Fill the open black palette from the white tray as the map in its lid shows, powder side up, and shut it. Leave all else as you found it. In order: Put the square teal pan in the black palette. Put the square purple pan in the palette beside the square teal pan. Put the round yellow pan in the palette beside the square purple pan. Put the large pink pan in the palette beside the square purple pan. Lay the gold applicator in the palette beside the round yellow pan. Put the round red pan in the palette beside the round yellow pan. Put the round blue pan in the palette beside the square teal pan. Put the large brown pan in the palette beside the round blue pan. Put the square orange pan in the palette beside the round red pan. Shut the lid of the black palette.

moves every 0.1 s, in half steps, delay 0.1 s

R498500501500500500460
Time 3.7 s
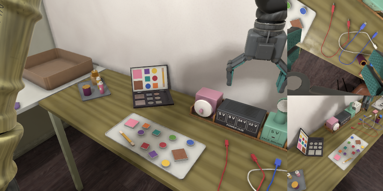C531 R578573377501600500592500462112e468469352

R494502502500500500460
R486508508500502500460
R470518516500504500460
R452530527500506500468
R434540536500506500500
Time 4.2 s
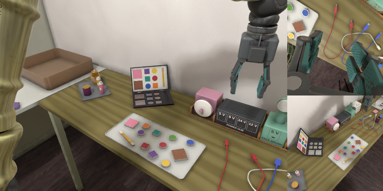C531 R572577380500600500591500459044e465469354

R424548542500506500500e450504536
R420550543500506500500e447506540
R418552544500506500500e448508537
R420550543500506500500
R420550543500506500500
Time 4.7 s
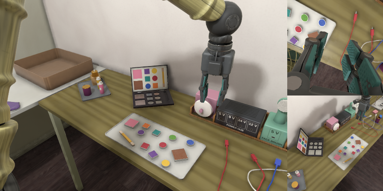C531 R551591392501600500589499454039e451471364

R420552543501506502500
R420554543501506502500e455516534
R424558542500506500500
R426560541500508500500
R427564539501506502500
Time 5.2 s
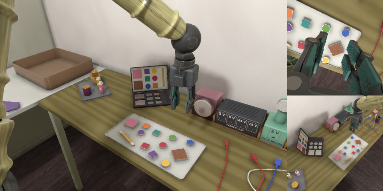C531 R532605403501600500586499449039e440474371

R431568537501506502500e475524535
R438570534501506502500e494516524
R444570532500506500500e511510513
R455562522500506500500
R466552517501506502500
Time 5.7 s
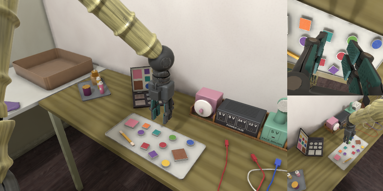C531 R514623412500600499583499444039e436479379

R475536514501506502500
R486524508
R493512503502502499500
hold
hold
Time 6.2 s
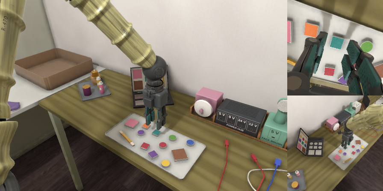C531 R510631414500600500581500441039e437482383

hold
R500502500
R501510497
R500520496
R502530493
R502534493500498500500
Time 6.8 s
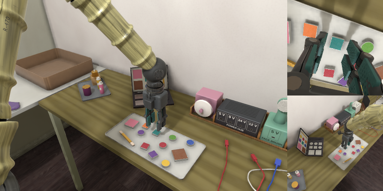C531 R510633414500600500581500441039e439483383

R502532495e518514513
R499526498
R497520499
R499516498
R500512500
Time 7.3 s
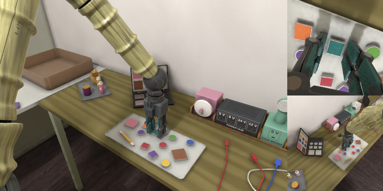C531 R510641413500600500581500442039e444486386

R501506502
R498502501
hold
hold
hold
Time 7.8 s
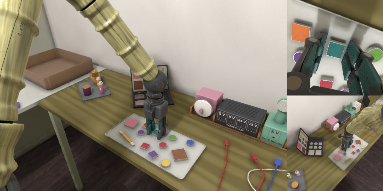C531 R510643413500600500581500442039e445487386

R500502500
R500504500
R500506500
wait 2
R501498502
R501490502498500501490
R500490500500500500488
hold
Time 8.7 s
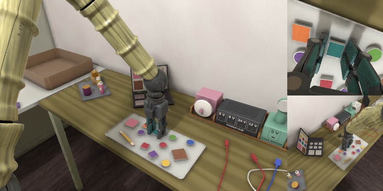C531 R511642413500600500581500442028e444487386

hold
R501498502
R501490502
R500478504
R497466525500496500500
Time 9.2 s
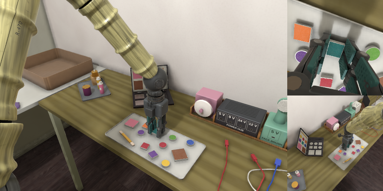C531 R511640413500600500581500442028e444486386

R496462551500490500500
R493472578498480501500
R493486595498472501500e505512513
R494494601500468500500
R494494601502468499500
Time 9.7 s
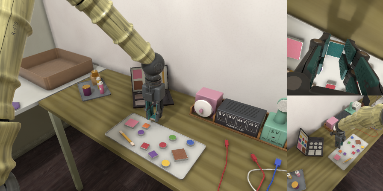C531 R509633434500600499591500459028e440488388

R492494602502468499500
R491494604501468502500
R494498603501468502500
R496498600502468499500e510536531
R493496595502468499500e507536529
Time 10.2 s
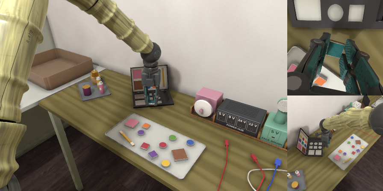C531 R507632459500600499599500485028e443495394

R491498587502470499500e513536527
R496506572503476501500e516534524
R497514555503482501500e514530520
R497516531502490499500e509522514
R499514513
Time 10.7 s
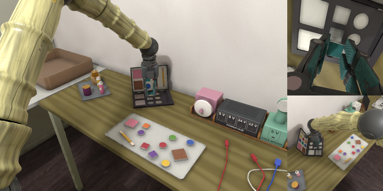C531 R506634479500600499600500508028e445504402

R499508503
hold
hold
hold
hold
R499508503
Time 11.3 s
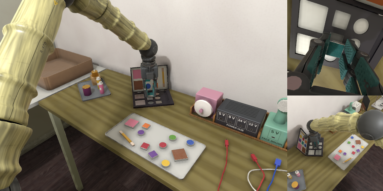C531 R505635480500600500600500508028e446506403

R497514508
R497520508500498500500
R497520508
R499516503
R498514501
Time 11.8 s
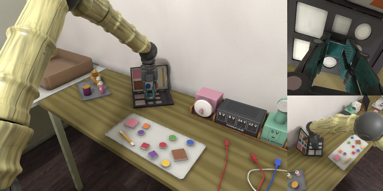C531 R505640481500600500600500509028e447509405

R500510500
R500506500
hold
hold
hold
R500500500500500500503
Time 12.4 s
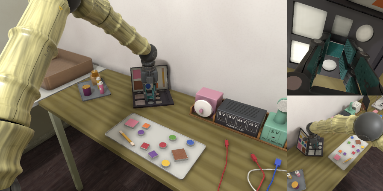C531 R505642481500600500600500509028e447510405

hold
R499496498
R499488498
R499476492
R499466468
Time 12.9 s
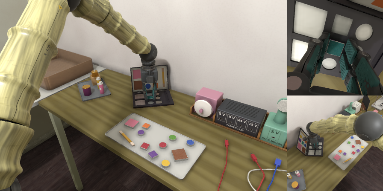C531 R505639480500600500600500509031e447508404

R500464438
R501474412500498500500e492440458
R499488397498494501507e497442454
R499496391498490501500e509444450
R500500389498488501500e516446447
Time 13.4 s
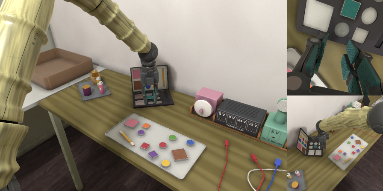C531 R505634457500600500599500513038e447493392

R500498389500486500500e520450445
R501498390500486500500e522452445
R501498390498486501500e523456444
R501498390498486501500e525460443
R500500389498484501500e527462441
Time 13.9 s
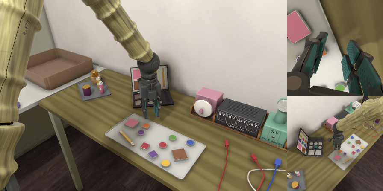C531 R505634428500600501597499526038e453480376

R500500389498486501500e528464440
R499498391498486501500e528466440
R500498393498486501500e526468439
R500500395498486501500e527472441
R501502401498486501500e526478445
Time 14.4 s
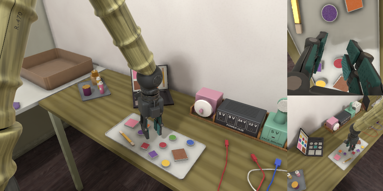C531 R506633401500600500593500538038e460472362

R502506420500486500500
R500510438499486498500
R498514462497488499500
R500514483498492501500
R500510496
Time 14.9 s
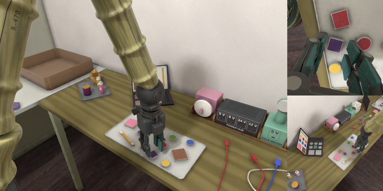C531 R506636384500600500587500549038e467468351

hold
hold
hold
hold
R502508499
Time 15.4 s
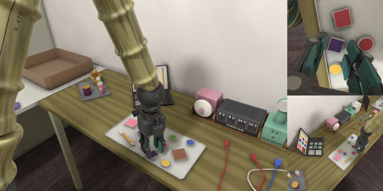C531 R506637383500600500587500549038e469469351

R503514501500498500500
R501518502
R500518500
R500514500
R500508500
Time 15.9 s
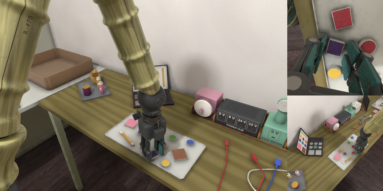C531 R506641384500600500587500550038e472471353

hold
hold
R498500501500500500488
hold
R500500500
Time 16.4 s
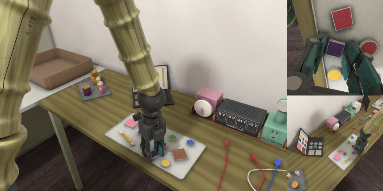C531 R506642384500600500587500550033e473472354

hold
R500498500
R501488502
R498476507
R497466531499502498500
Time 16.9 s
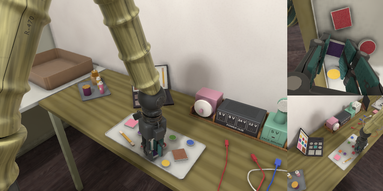C531 R506640384500600500587500550028e472472353

R497464559499506498500
R499476586500510500500e457506540
R498490601500514500500
R499498610500516500500
R497500610500516500500
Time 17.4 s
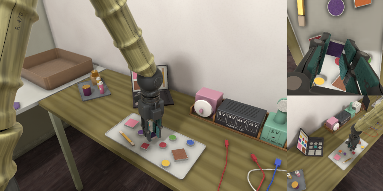C531 R506634404500600499591500542028e461472361

R498500608502516499500
R498500608502516499500e472534560
R498498608502516499500e472538560
R497498610502514499500e473540558
R498500608502514499500e475544557
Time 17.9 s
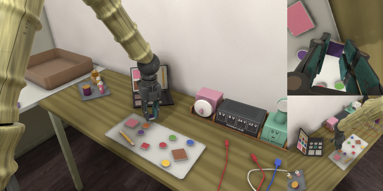C531 R505634437500600499596500527028e451484381

R498500608500516500500e477548556
R498500608500516500500e480550553
R498498608502516499500e483550551
R498498608502516499500e485552551
R498498608502512499500e491556549
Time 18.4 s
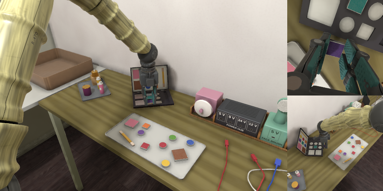C531 R504634463500600499599500514028e446495394

R499502603502508499500e496558545
R500504594e502556540
R500508577e507550534
R499514558e508542527
R500516534e506528517
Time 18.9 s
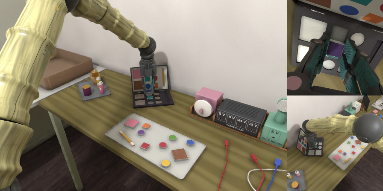C531 R504635488500600499600500509028e445510406

R501514515e505516509
R501508504e503506503
hold
hold
hold
R500506500
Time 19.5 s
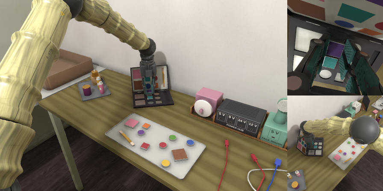C531 R504638491500600500600500509028e446515408

R500512500
R500516500
R500514500
R498508501
R500504500
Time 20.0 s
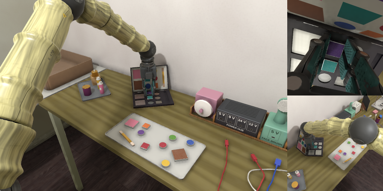C531 R504641491500600500600500509028e447516409

R499502498
hold
hold
hold
R500500500500502500503
hold
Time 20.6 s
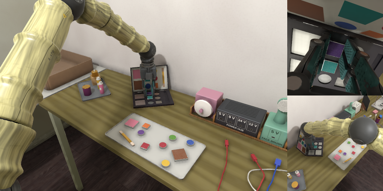C531 R504641491500600500600500509028e447516409

R500494500
R499482498
R502470482
R504462455
R506466427e490442463
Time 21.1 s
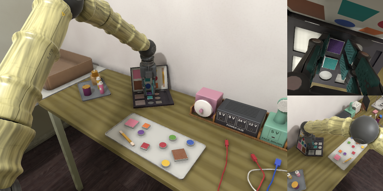C531 R504638490500600500600500508031e447514408

R508482405500504500500e493440460
R511494395500510500508e497442458
R512498392498516501500e498448460
R510500391498520501500e498454462
R510500391498520501500e498456462
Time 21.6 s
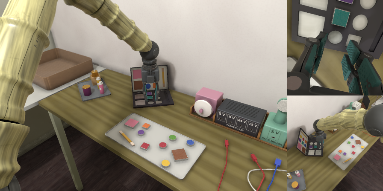C531 R507634465500600500600500502039e445498397

R510498393498520501500e500460461
R511498393498522501500e505462462
R511500393500522500500e507464461
R511500393500520500500e509466462
R510498393498520501500e511468462
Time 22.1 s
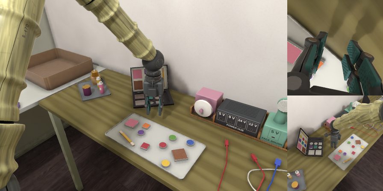C531 R510634436500600501598500482039e446486386

R512498392498520501500e513470461
R512500392498520501500
R510498393498520501500
R510498393498522501500
R510500393497522499500
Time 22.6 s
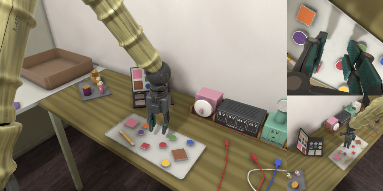C531 R513633404500600501592501462039e453476371

R511500395497520499500e520478462
R509500400498520501500e522480464
R508504415500520500500e523486470
R508510431500520500500
R506512453497518499500
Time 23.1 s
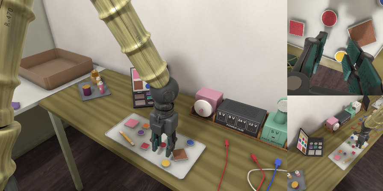C531 R516634380500600501584501446039e459472362

R503514475497514499500
R501512491498508501500
hold
hold
hold
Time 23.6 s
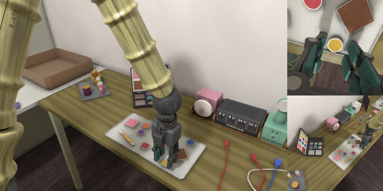C531 R517637373499600500578500438039e463472361

hold
hold
R500508500
R498514501
R498518501
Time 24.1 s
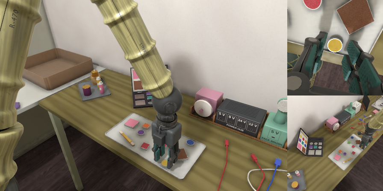C531 R517638373499600500578500438039e463473361

R500516500
R500512500
R500508500
hold
hold
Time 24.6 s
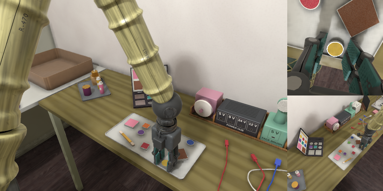C531 R517642373499600500578500438039e467475362

R500498500499500498486
hold
R498500501
hold
R500498500
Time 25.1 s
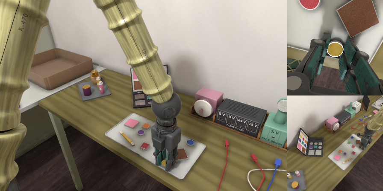C531 R517642373500600499578499438027e467475363

R500488500
R498478507
R497468531502496499500
R497464559500492500500
R499474586500486500500e450510538
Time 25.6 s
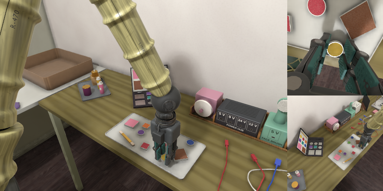C531 R517636377500600500579500439027e462473363

R498490601500478500500e466520545
R498498608500476500500e479526545
R498500608501476502500e484528542
R499498610503474501500e485528540
R497500608502474499500e489528538
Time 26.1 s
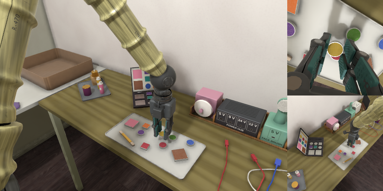C531 R516634405500600499590500456027e452478374

R498500608500476500500
R498500608500476500500
R498500608502474499500
R497500608502474499500e499534537
R498498608502476499500e500538539
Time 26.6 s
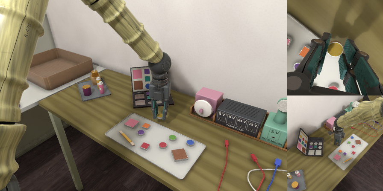C531 R516634434500600499598500479027e450487385

R499500610502476499500e504540537
R498500608503476501500e509542535
R498500608503476501500
R498498608502478499500
R498498608502480499500
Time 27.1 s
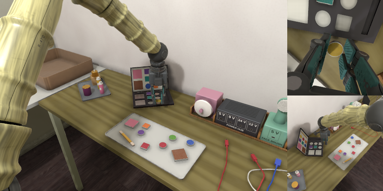C531 R515634467500600499600500503027e451501398

R499500603502488499500
R498504595502494499500e505558541
R498510578e501554536
R497514559
R500516534
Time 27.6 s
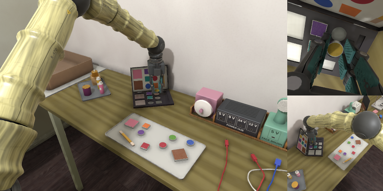C531 R514635489500600499600500510027e452513406

R501516515
R501508504
R500502500
hold
hold
R500506500500502500500
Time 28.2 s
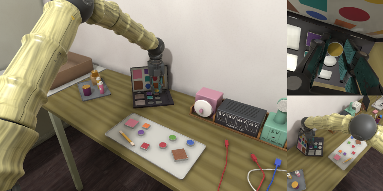C531 R514638492500600500600500510027e453518409

R500512500
R500514500
R500512500
R500508500
R500504500
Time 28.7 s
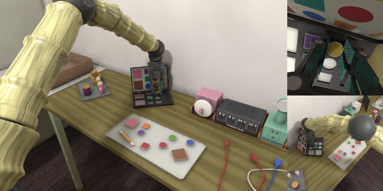C531 R514641492500600500600500509027e454520410

hold
hold
R500500500500500500504
hold
R500498500
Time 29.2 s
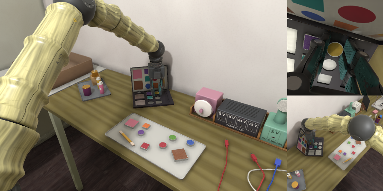C531 R514641492500600500600500509031e454520410

R497490499
R496476495
R486466475
R475464452
R464472428500504500500e461434466
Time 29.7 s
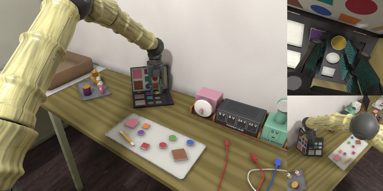C531 R513636489500600500600500509031e453516408

R456486412500510500528e454434464
R453496406498518501500e450440465
R455498406498526501500e467442459
R455500404498530501500e480442454
R453500405498530501500e473446457
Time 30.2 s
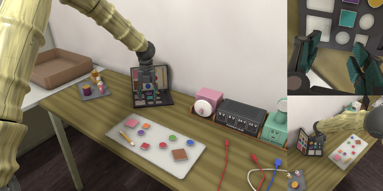C531 R501634465500600500600500493059e442498397

R453498405498530501500e477448455
R452498407498528501500e484450453
R456500412498528501500
R462502418498530501500
R466508434498530501500
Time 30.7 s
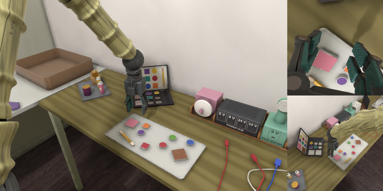C531 R489634440500600500594500466059e436484385

R474512450498528501500e488486485
R484514470498522501500e505494492
R492514486501516502500e512498498
R499510496500508500500e507502502
R500502500
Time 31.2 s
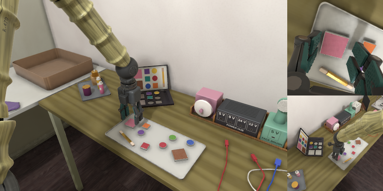C531 R484637430500600500585500448059e434481381

hold
hold
R497508499
R495516498500498500500
R495520498
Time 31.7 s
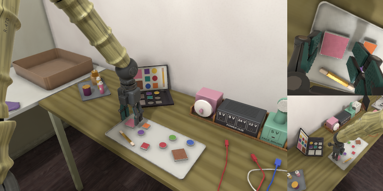C531 R484639430500600500585500448059e435482382

R497518499500498500500
R499514498
R500510500500500500488
hold
hold
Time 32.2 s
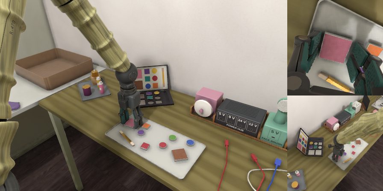C531 R484642430500600500586500448059e437483384

hold
hold
hold
R500498500
R500488500
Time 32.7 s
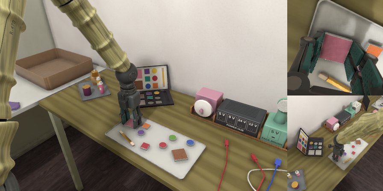C531 R484642430500600500586500448049e437483384

R500478506500498500500
R502468527500492500500
R506464554500484500500
R509474580500470500500
R514490598500458500500e520528531
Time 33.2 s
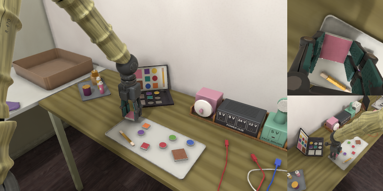C531 R485635438500600500590500456049e435482382

R514498604500452500500e529536536
R515500606500450500500e535538536
R514498604500452500500e537542535
R514498604503458501500e537544535
R512502598503472501500
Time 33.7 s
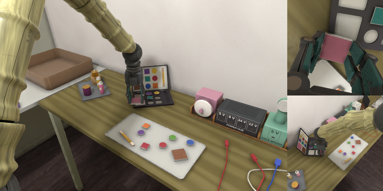C531 R489634469500600499600500503049e444494393

R511502590502486499500
R509508574
R507514557
R504516533502500499500
R501514515
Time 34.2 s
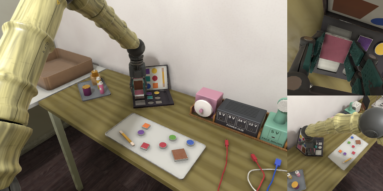C531 R491637487500600499600500509049e447505402

R500508504
hold
R500500500
hold
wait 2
R500506500
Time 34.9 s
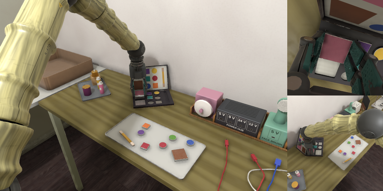C531 R491638488500600500600500509049e447506403

R498514501
R497516499
R498512501
R500508500
R500506500
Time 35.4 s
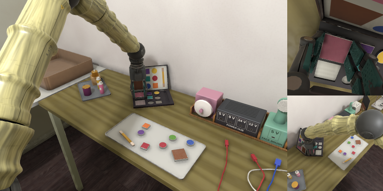C531 R491641488500600500600500509049e448508404

hold
hold
R500500500500500500503
hold
R499498498
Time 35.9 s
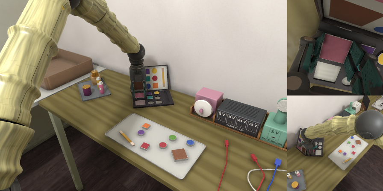C531 R491642488500600500600500509052e448508404

R499488498
R498476494
R496466472
R491464443
R487474417500498500500
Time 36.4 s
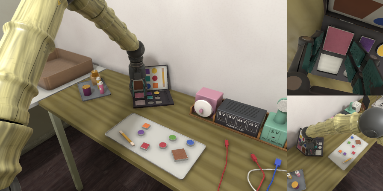C531 R490637483500600500600500509052e447504401

R485488401500492500468e492440452
R486496396498486501500e498444449
R483498395498482501500e505446447
R483498395498480501500e511450444
R485498394498480501500e513452444
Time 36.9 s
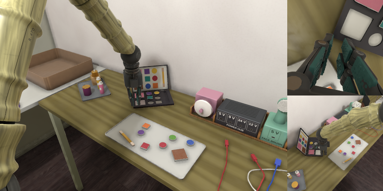C531 R486634457501600500598499520020e446488387

R485500394498480501500e515456445
R485500394498480501500e515458445
R485498394498478501500e515460443
R486498396498478501500e516464442
R485500401498480501500e516468447
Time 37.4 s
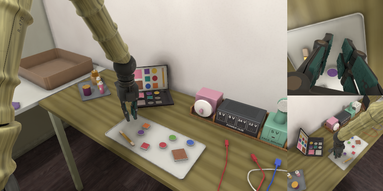C531 R482634428500600500592499539020e450476372

R486502409498480501500e516472451
R488506425498480501500e516482464
R491510443498480501500e517490476
R495514465498484501500e514498492
R498514484500490500500
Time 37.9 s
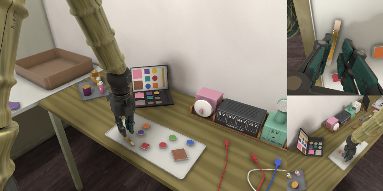C531 R480636407500600500583500556020e456470360

R498510494500494500500
R499502498
hold
hold
R501508502
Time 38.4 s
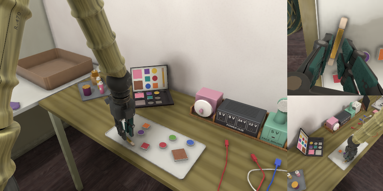C531 R479637406500600500581500558020e457470360

R503518503500498500500
R503522503
R503520501500498500500
R500514500
R498508501
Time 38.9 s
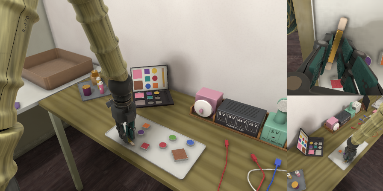C531 R480642407500600500580500560020e460473364

R498504501
hold
R500500500500500500489
hold
hold
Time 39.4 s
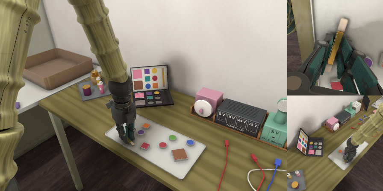C531 R480642407500600500580500560012e460474365

hold
R500498500
R500486500500500500497
R505474507500500500507
R518466530500504500500
R534466555500508500500
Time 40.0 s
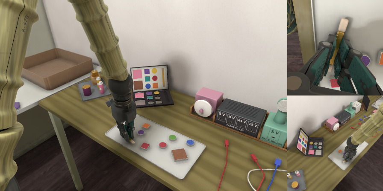C531 R481640408500600500580500560010e459472362

R548478580500514500500
R555490593500518500500
R559498597499520498500e506536554
R559498597501522497500e504540556
R559498597502522499500e507542553
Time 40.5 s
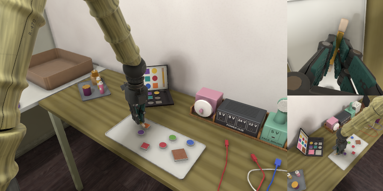C531 R493634428499600499588501548010e461477369

R560498595502520499500
R560500595502520499500
R559500597501522497500
R559500597501522497500
R558500596502520499500
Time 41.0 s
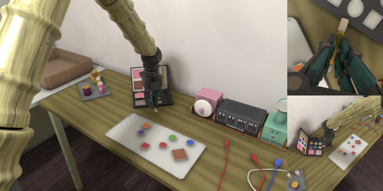C531 R511634457500600499596501528010e465493387

R557500592502520499500
R554502586502520499500
R546508575501516497500e512562543
R535514557501512497500e509554535
R521516533e509536522
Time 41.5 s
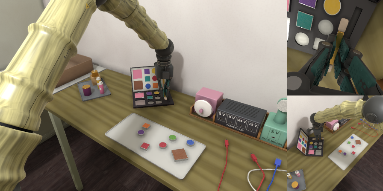C531 R524635478500600499599501512010e469507397

R509514514502502499500e506518510
R501510504
hold
hold
hold
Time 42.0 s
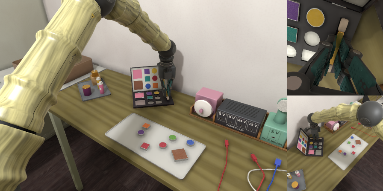C531 R527638483500600500600500509010e471513400

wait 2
R501506497
R501512497
R501516497500502500500
R499514498
R499510498
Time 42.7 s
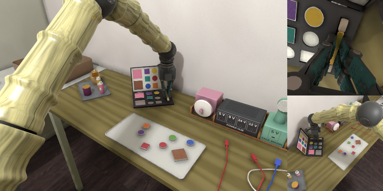C531 R527641483500600500600500509010e471514401

R500506500
hold
hold
R500500500
R500496500
hold
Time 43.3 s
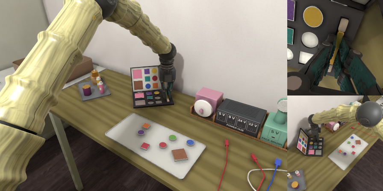C531 R527641483500600500600500509010e472514401

R498498501500498500500
hold
R500502500
R499504498
R499506498
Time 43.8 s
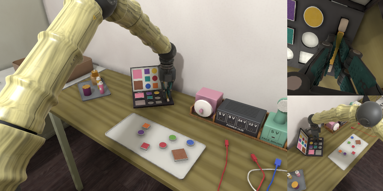C531 R527641483500600500600500509010e472514401

hold
hold
R500500500
R500496500
hold
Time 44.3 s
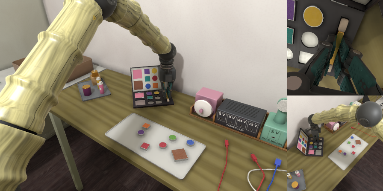C531 R527641483500600500600500509010e472515401

R498498501500502500500
hold
R498502501
R499504498
R499506498
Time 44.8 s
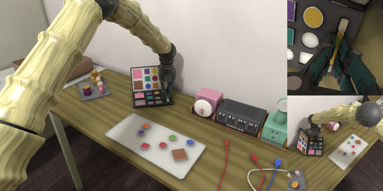C531 R527641483500600500600500509010e472515401

hold
hold
R500500500500500500510
R500500500500500500507
hold
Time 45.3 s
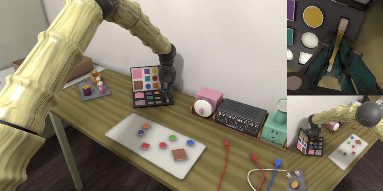C531 R527642483500600500600500509019e472515401

hold
hold
R500490500
R499476492
R495464465
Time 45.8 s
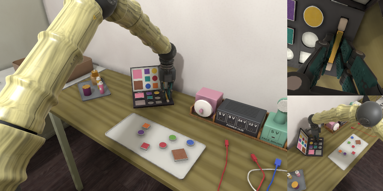C531 R527640482500600500600500509017e472514401

R490462435
R486474409500496500500
R485488394500494500523e493432447
R486496390498490501500e496438446
R485498388498488501500e506442442
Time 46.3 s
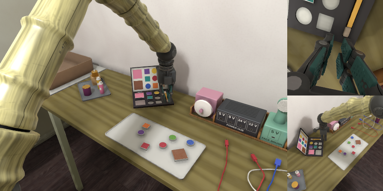C531 R524634461500600501599499512022e470499390

R487498387498486501500e509446441
R487498387498486501500e509450439
R485498388498486501500e511454438
R485498388498486501500e512456436
R487498387500486500500e512458436
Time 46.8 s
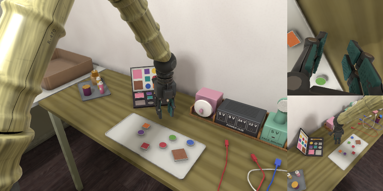C531 R520634431500600500597500524040e472484373

R486498390500488500500
R485498394498488501500
R487500400498486501500
R489506416498486501500
R492512435498488501500
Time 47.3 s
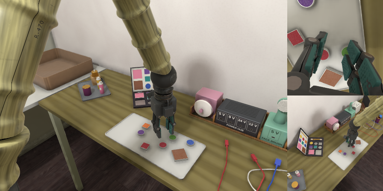C531 R517634400500600501593499537040e477473353

R496514461498490501500
R497514482498492501500
R500510494
R499504498
hold
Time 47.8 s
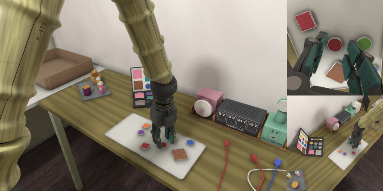C531 R516637395500600500590500543040e479473350

hold
R498506501
R498514501
R498518501
R501518502
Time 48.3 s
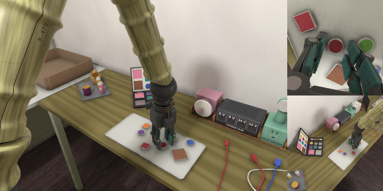C531 R516639395500600500590500543040e480474352

R500512500
R498508501
hold
hold
R500498500500500500485
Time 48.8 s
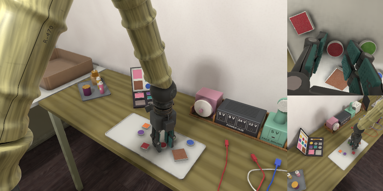C531 R516642395500600500590500543040e482476354

hold
hold
hold
R500498500
R498488501
R498476507
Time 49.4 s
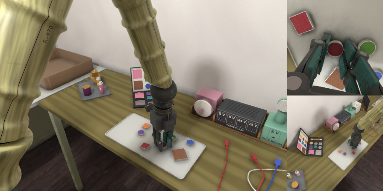C531 R516641395500600500590500543027e481475353

R498466535500502500500
R499464565500504500500
R498476591499508498500e466508545
R499490603499512498500e469522563
R499500610500514500500e474532568
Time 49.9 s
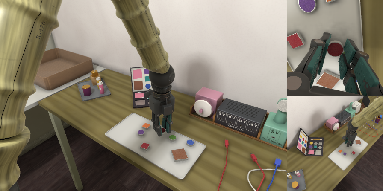C531 R516634413500600499593500537027e474476361

R500500611500514500500e480536565
R500500611502514499500e481536563
R500498611502514499500e481538563
R498500612502514499500e481542561
R500500611502514499500e481544561
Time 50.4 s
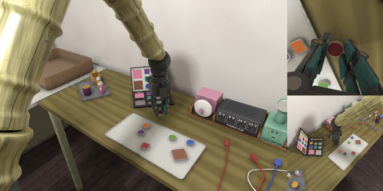C531 R515634443500600499597500525027e468487378

R499500610502512499500e482548560
R499498610502512499500e485550557
R500500607502514499500e487554554
R500502601502514499500e488554552
R499508582502510499500e493550543
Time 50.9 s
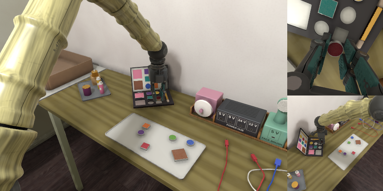C531 R515634470500600499599500514027e464498391

R500514562502508499500e498542535
R501516536e502530523
R500516517e502518512
Re501508504
R500502500
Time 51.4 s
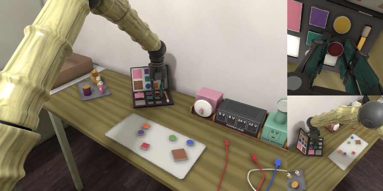C531 R515638482500600500600500509027e463508400

hold
hold
R500506500
R500512500
R500514500
R498512501
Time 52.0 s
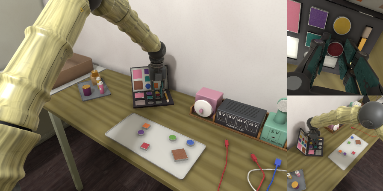C531 R515639482500600500600500509027e464509400

R498508501
hold
R500502500
hold
hold
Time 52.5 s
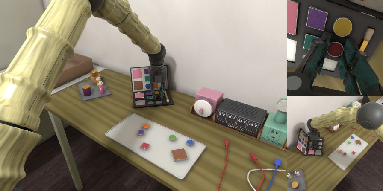C531 R515641482500600500600500509027e464510401

hold
R499498498500500500503
hold
R499492498
R501480497
R505470481
R514464452
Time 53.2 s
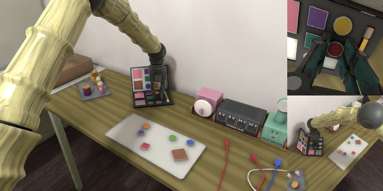C531 R515640482500600500600500509029e464509400

R524470422500502500500
R531482402500504500500
R535494395501506502510e520452452
R534498393499508503500e521458453
R531500392498510501500e522462451
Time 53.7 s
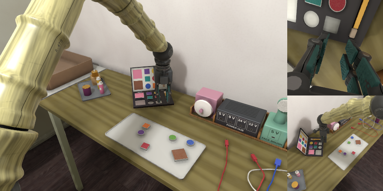C531 R523634458500600501600500506040e469494386

R533500391497510499500
R534498393497510499500
R534498393500510500500
R534500393500512500500
R535498390498512501500
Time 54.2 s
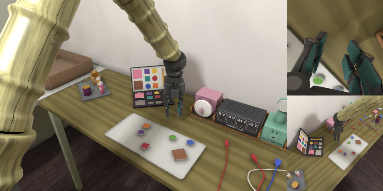C531 R532634429500600501600500496040e476485371

R533498395498510501500
R530500399498510501500
R528504410497510499500e519486465
R523508427497510499500e515492477
R516512451500510500500e513500489
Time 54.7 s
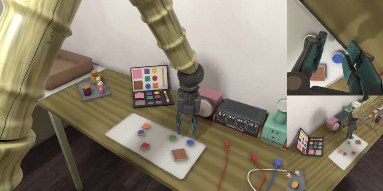C531 R540634404500600500599500487040e482480360

R509514473500508500500e510504498
R504512488e506506504
R499506498e502504506
Re497502503
hold
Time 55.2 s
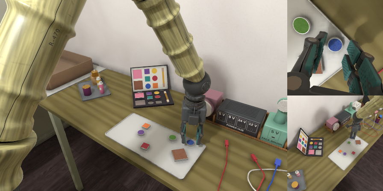C531 R543637397500600500598500482040e485480358

hold
hold
R500508500
R500516500
R500520500
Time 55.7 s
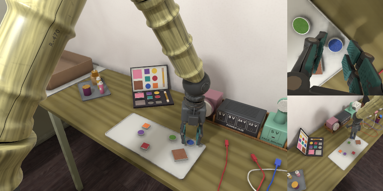C531 R542638397500600500598500482040e485481358

R500516500
R500512500
R498508501
hold
hold
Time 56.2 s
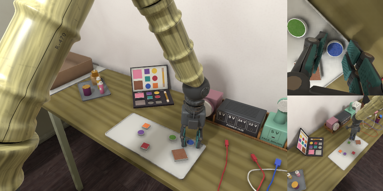C531 R543642397500600500598500482040e487483360

R500500500500500500485
hold
hold
hold
R498498501
R498488501
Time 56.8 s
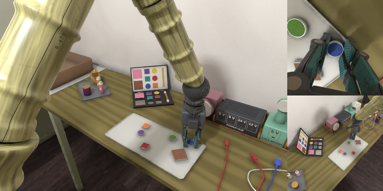C531 R543642397500600500598500482027e487483360

R496476506
R487466527
R474464551500496500500
R462474574499492498500
R455488590500490500500
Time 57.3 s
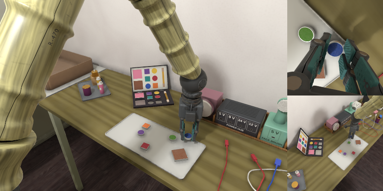C531 R540636402500600500599500483027e482481361

R454496597500490500500
R454500597500490500500
R451500596500490500500
R451498596501488502500
R453498595503488501500e466522545
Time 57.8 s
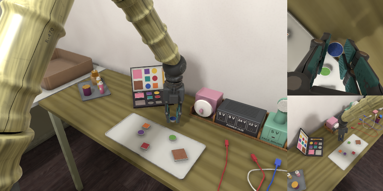C531 R527634428500600499600500492027e471484374

R453498595502490499500e462524547
R452500598500490500500e466526545
R453498595500490500500
R455500590502488499500
R459502584502488499500
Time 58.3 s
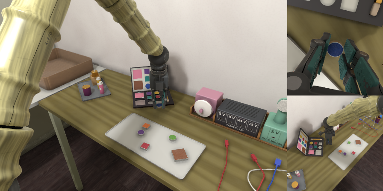C531 R514634454500600499600500502027e462492386

R466508569503492501500
R475514552501494502500
R484516530
R492514514502500499500
R499508503
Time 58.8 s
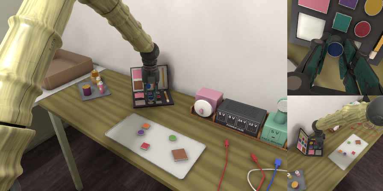C531 R506637471500600499600500510027e458499395

R500502500
hold
hold
R499506498
R499512498
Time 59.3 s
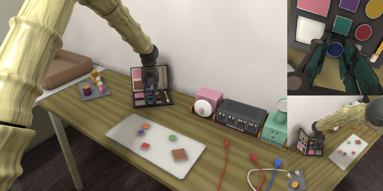C531 R506638471500600500600500509027e458500395

R500516500
R500514500
R500510500
hold
R498502501
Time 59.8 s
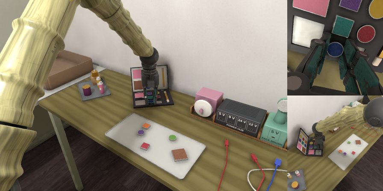C531 R506641471500600500600500509027e459501396

hold
hold
hold
R500500500500500500504
hold
R499494498
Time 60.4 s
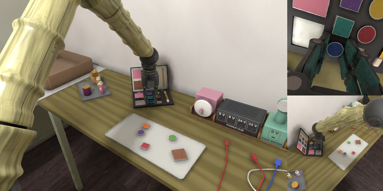C531 R506642471500600500600500509031e459501396

R501482497
R504470483
R510464460
R517468433
R523482414e511456455
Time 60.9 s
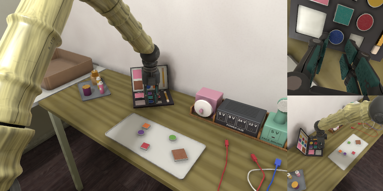C531 R508635463500600500600500509031e460494389

R525494403498500501528e516460453
R526498400498498501500e524462450
R528498399e527464449
R527498398500498500500e528466449
R525498398
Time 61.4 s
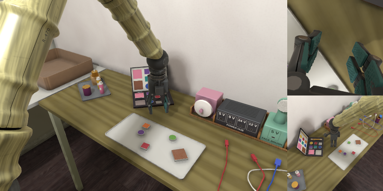C531 R515634439500600500599500510059e465486379

R528498399498498501500
R528500399498498501500
R528500399
R526498400499498498500
R526498400
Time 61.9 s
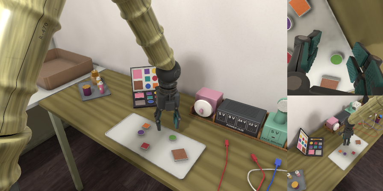C531 R522634411500600501599500512059e474478363

R525500403498498501500
R525500409498496501500
R521504421
R517508438
R510514458498498501500
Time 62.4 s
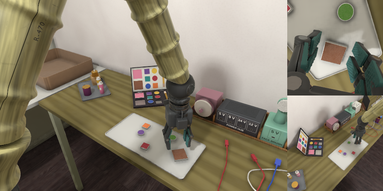C531 R529634387500600501599500514059e482473347

R507514478
R503510490
R499504498499500498500
hold
hold
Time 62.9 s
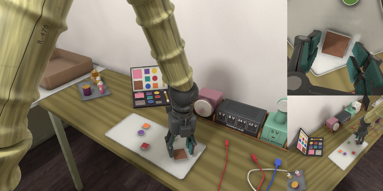C531 R530637383500600500599500515059e485474345

hold
R500508500
R500516500
R500520500
R500518500
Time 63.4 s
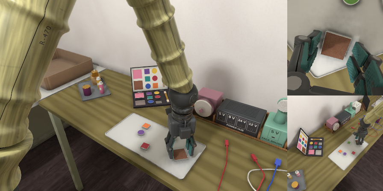C531 R530640383500600500599500515059e487475347

R500512500
R500508500
hold
hold
R498498501500500500488
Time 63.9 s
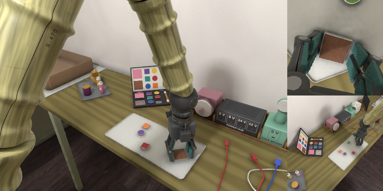C531 R530642383500600500599500515059e488477348

hold
hold
hold
hold
R498488501
R496476506e477486496
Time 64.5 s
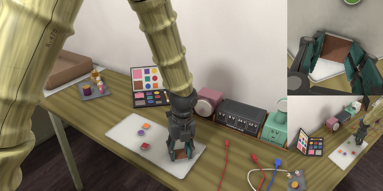C531 R530642383500600500599500515049e488477348

R487466528e462484508
R475462557
R465474582500502500500
R460490597
R458498602500502500500
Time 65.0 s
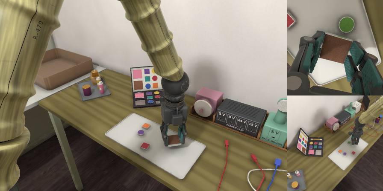C531 R524634396500600500599500514049e479474352

R458498602
R457498600
R457500600500502500500
R458500602
R458500602503502501500
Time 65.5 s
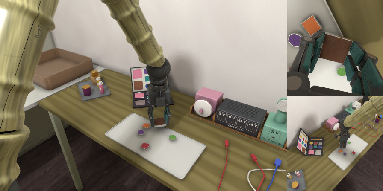C531 R513634424500600499599500513049e467479368

R457498600503502501500e462526551
R459498599
R458498602500502500500
R458498602
R459500595502502499500
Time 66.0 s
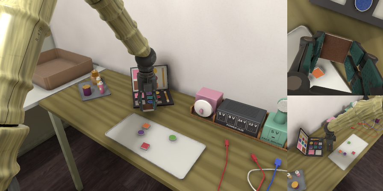C531 R500634454500600499599500511049e454488386

R463502589
R468508574502502499500
R477514556
R487516533
R495514515
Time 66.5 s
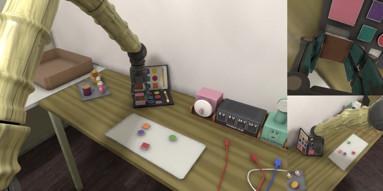C531 R492637472500600499600500509049e449497395

R498508505
hold
R499500498
hold
hold
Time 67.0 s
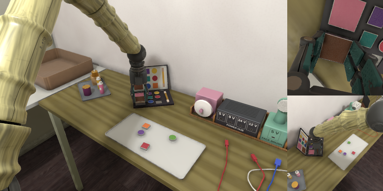C531 R492638472500600500600500510049e449498396

hold
R500506500
R500512500500502500500
R500516500
R498514501
R497508499
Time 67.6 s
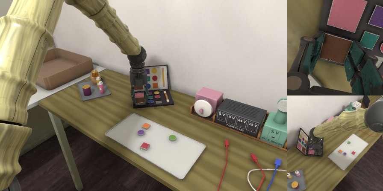C531 R492640472500600500600500509049e450499396

R500504500
R500502500
hold
hold
hold
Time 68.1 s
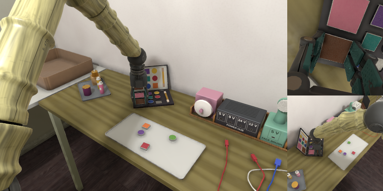C531 R492642472500600500600500509049e450500397

R500498500500500500503
hold
R499494498
R499484498
R502472482e492478484
R507462457e494462468
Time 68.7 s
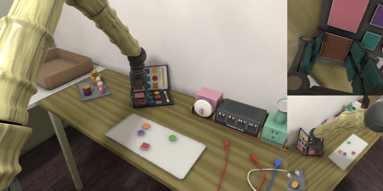C531 R492640472500600500600500509052e450499396

R511466429500506500500e499452458
R516480408500514500500e502452454
R518494397500526500487e501458457
R518498395498538501500e494464462
R516498397498544501500e490468468
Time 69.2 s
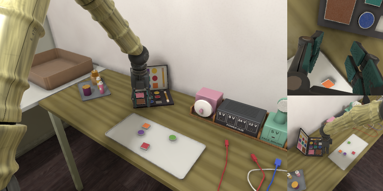C531 R496634450500600501600500494040e449485383

R516500402498546501500e491472471
R514504413500546500500e490480478
R512508431500546500500e488490490
R507512452497540499500e488500502
R503516475497530499500e492508512
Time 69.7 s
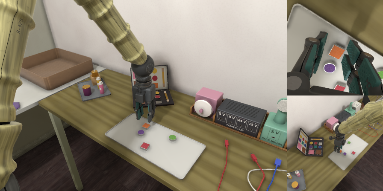C531 R500635427500600501589501453039e447480378

R501512491498518501500e492508512
R499506498498508501500e495506508
hold
hold
R497506499
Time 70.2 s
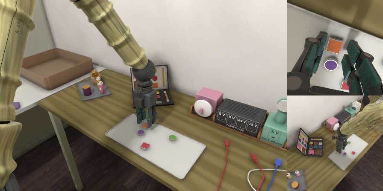C531 R500637425500600500582500443039e446482380

R497514497500498500500
R497518497
R497518499
R498512501
R500508500500500500487
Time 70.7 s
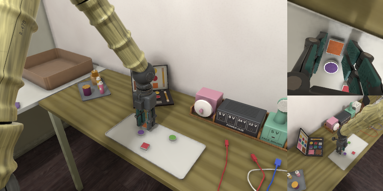C531 R500641424500600500583500444039e448483381

hold
hold
hold
R498498501
R498488501
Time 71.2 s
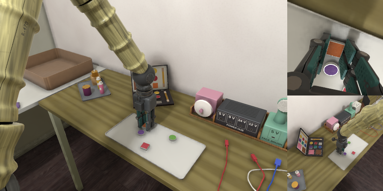C531 R500642424500600500583500444028e449484382

R502476506500498500500
R511466530500492500500
R520464559500482500500
R528476585500470500500
R533490599500460500500e527532530
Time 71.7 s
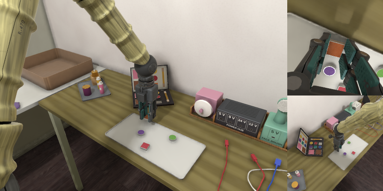C531 R503634433500600500588500452028e447483381

R536498604502456499500e535542536
R536500604502454499500
R534500600502454499500
R534502594502456499500
R527508577502462499500
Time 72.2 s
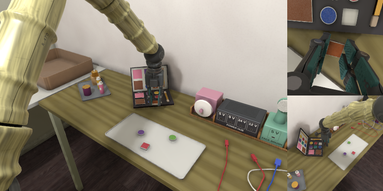C531 R512634461500600499600500492028e457493390

R518514559502472499500
R509518535502486499500
R506516515
R501510504
hold
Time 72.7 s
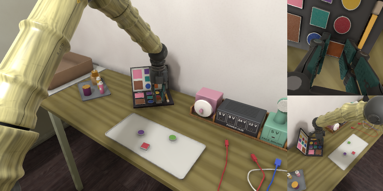C531 R516638472500600500600500509028e464503395

hold
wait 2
R500506500
R500512500
R500514500
R500512500
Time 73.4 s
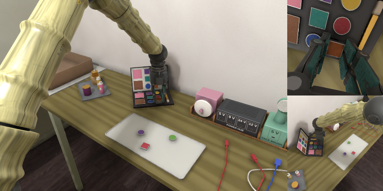C531 R516640472500600500600500509028e465504396

R500508500
hold
R498502501
hold
hold
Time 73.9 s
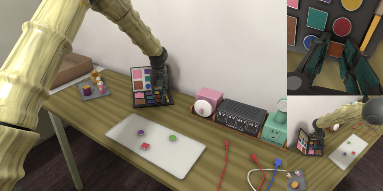C531 R516641472500600500600500509028e465504396

hold
R499498498500500500503
hold
R500494500
R500482500
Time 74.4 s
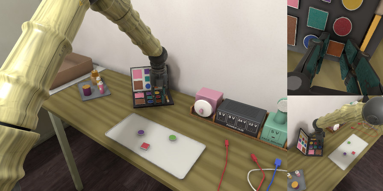C531 R516641472500600500600500509031e465504396

R498460501e488482490
R494436502501502502500e480470482
R490420506501514504500
R488414507504534505500
R485412512507552508469
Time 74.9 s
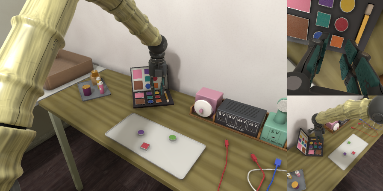C531 R514624473498600502600502497031e460496391

R481412518508560510500
R480420531509564512500
R478434549509564512500
R476454565509564512500
R476470578509566512500
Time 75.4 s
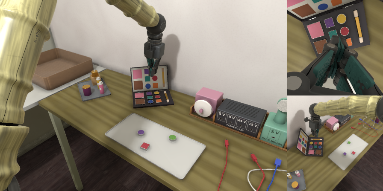C531 R509606481493599512584513447000e452491388

R475486585511566511500e462534540
R476498588511564511500
R476502588510564509500
R480504587510566509500e478540536
R481512578510558509500e492536529
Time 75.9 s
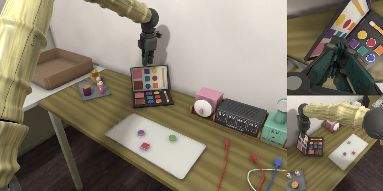C531 R503603504494597524537525411000e443500398

R486524563507544508500e499536526
R492536546506528504500e513528518
R497540527e521520511
R500534511e516514507
R499522503e508510505
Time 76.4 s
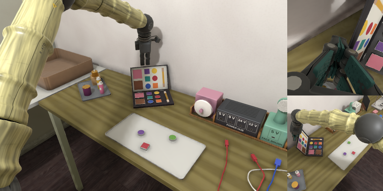C531 R500610518497595530509530405000e444509405

R498512501
hold
hold
R500500500
hold
R500498496
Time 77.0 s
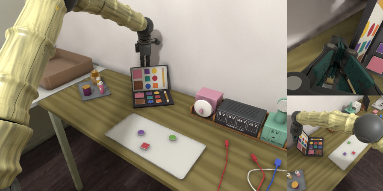C531 R500613518497595531509531405000e445510405

R501496485
R502492471
R503488458498500501500
R504488438494500500500
R506490416489500500500
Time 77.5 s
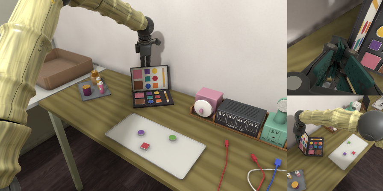C531 R501611509497596529509529405000e444503401

R508496403487500499500
R509512400487500499500
R508530405487500499500
R508546409485500499500e486488492
R507558418484500498500e489502504
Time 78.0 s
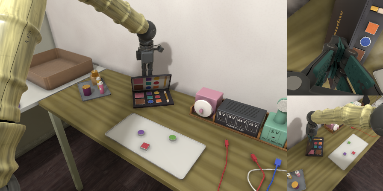C531 R503615485498598519509520402000e441494394

R505572430484500498500e499514513
R505576445485500499500e502524521
R505570462487500499500
R501556476491500499500
R499542485496500500500
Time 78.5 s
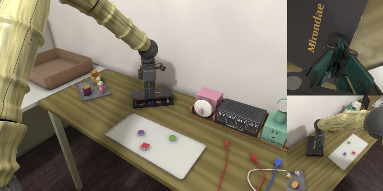C531 R504634470499600507509507401000e441499398

R501532491497500499500
R500530496
R499526498
R499530498
R499534498
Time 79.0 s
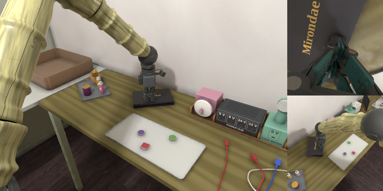C531 R504638468500600506510506401000e442501400

hold
hold
R499540498
R499546498
R500548500
hold
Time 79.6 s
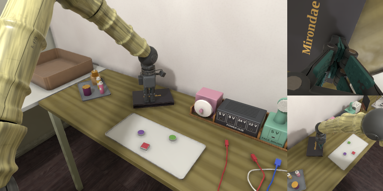C531 R504639468500600506510506401000e443502400

R500542500
hold
R500538500
R500530500
R500516500
R499490498
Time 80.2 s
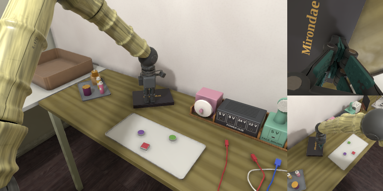C531 R504639468500600506510506401000e443502400

R500458496498500501540
R502428489500500500540e501454463
R499418481500500500540e506444453
R501432480500500500540
R503448486500500500538
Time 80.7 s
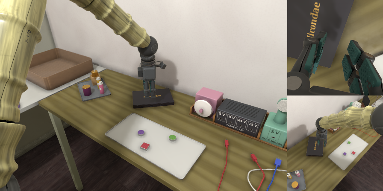C531 R505624465500600505510505401053e442492391

R500466489
R499478492
hold
hold
hold
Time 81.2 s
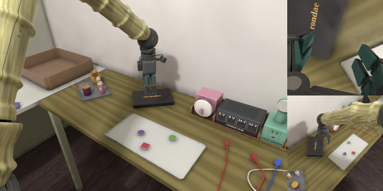C531 R505619463500600505510505401079e440488389

hold
hold
R500500500
hold
hold
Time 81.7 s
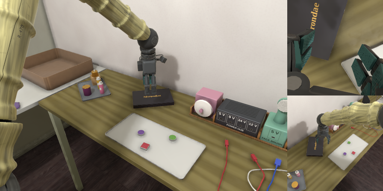C531 R505619463500600505510505401079e440489389

hold
hold
hold
hold
hold
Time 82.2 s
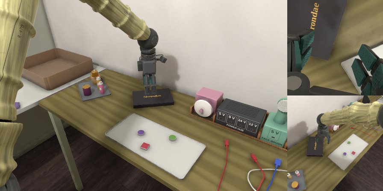C531 R505619463500600505510505401079e440489389

done
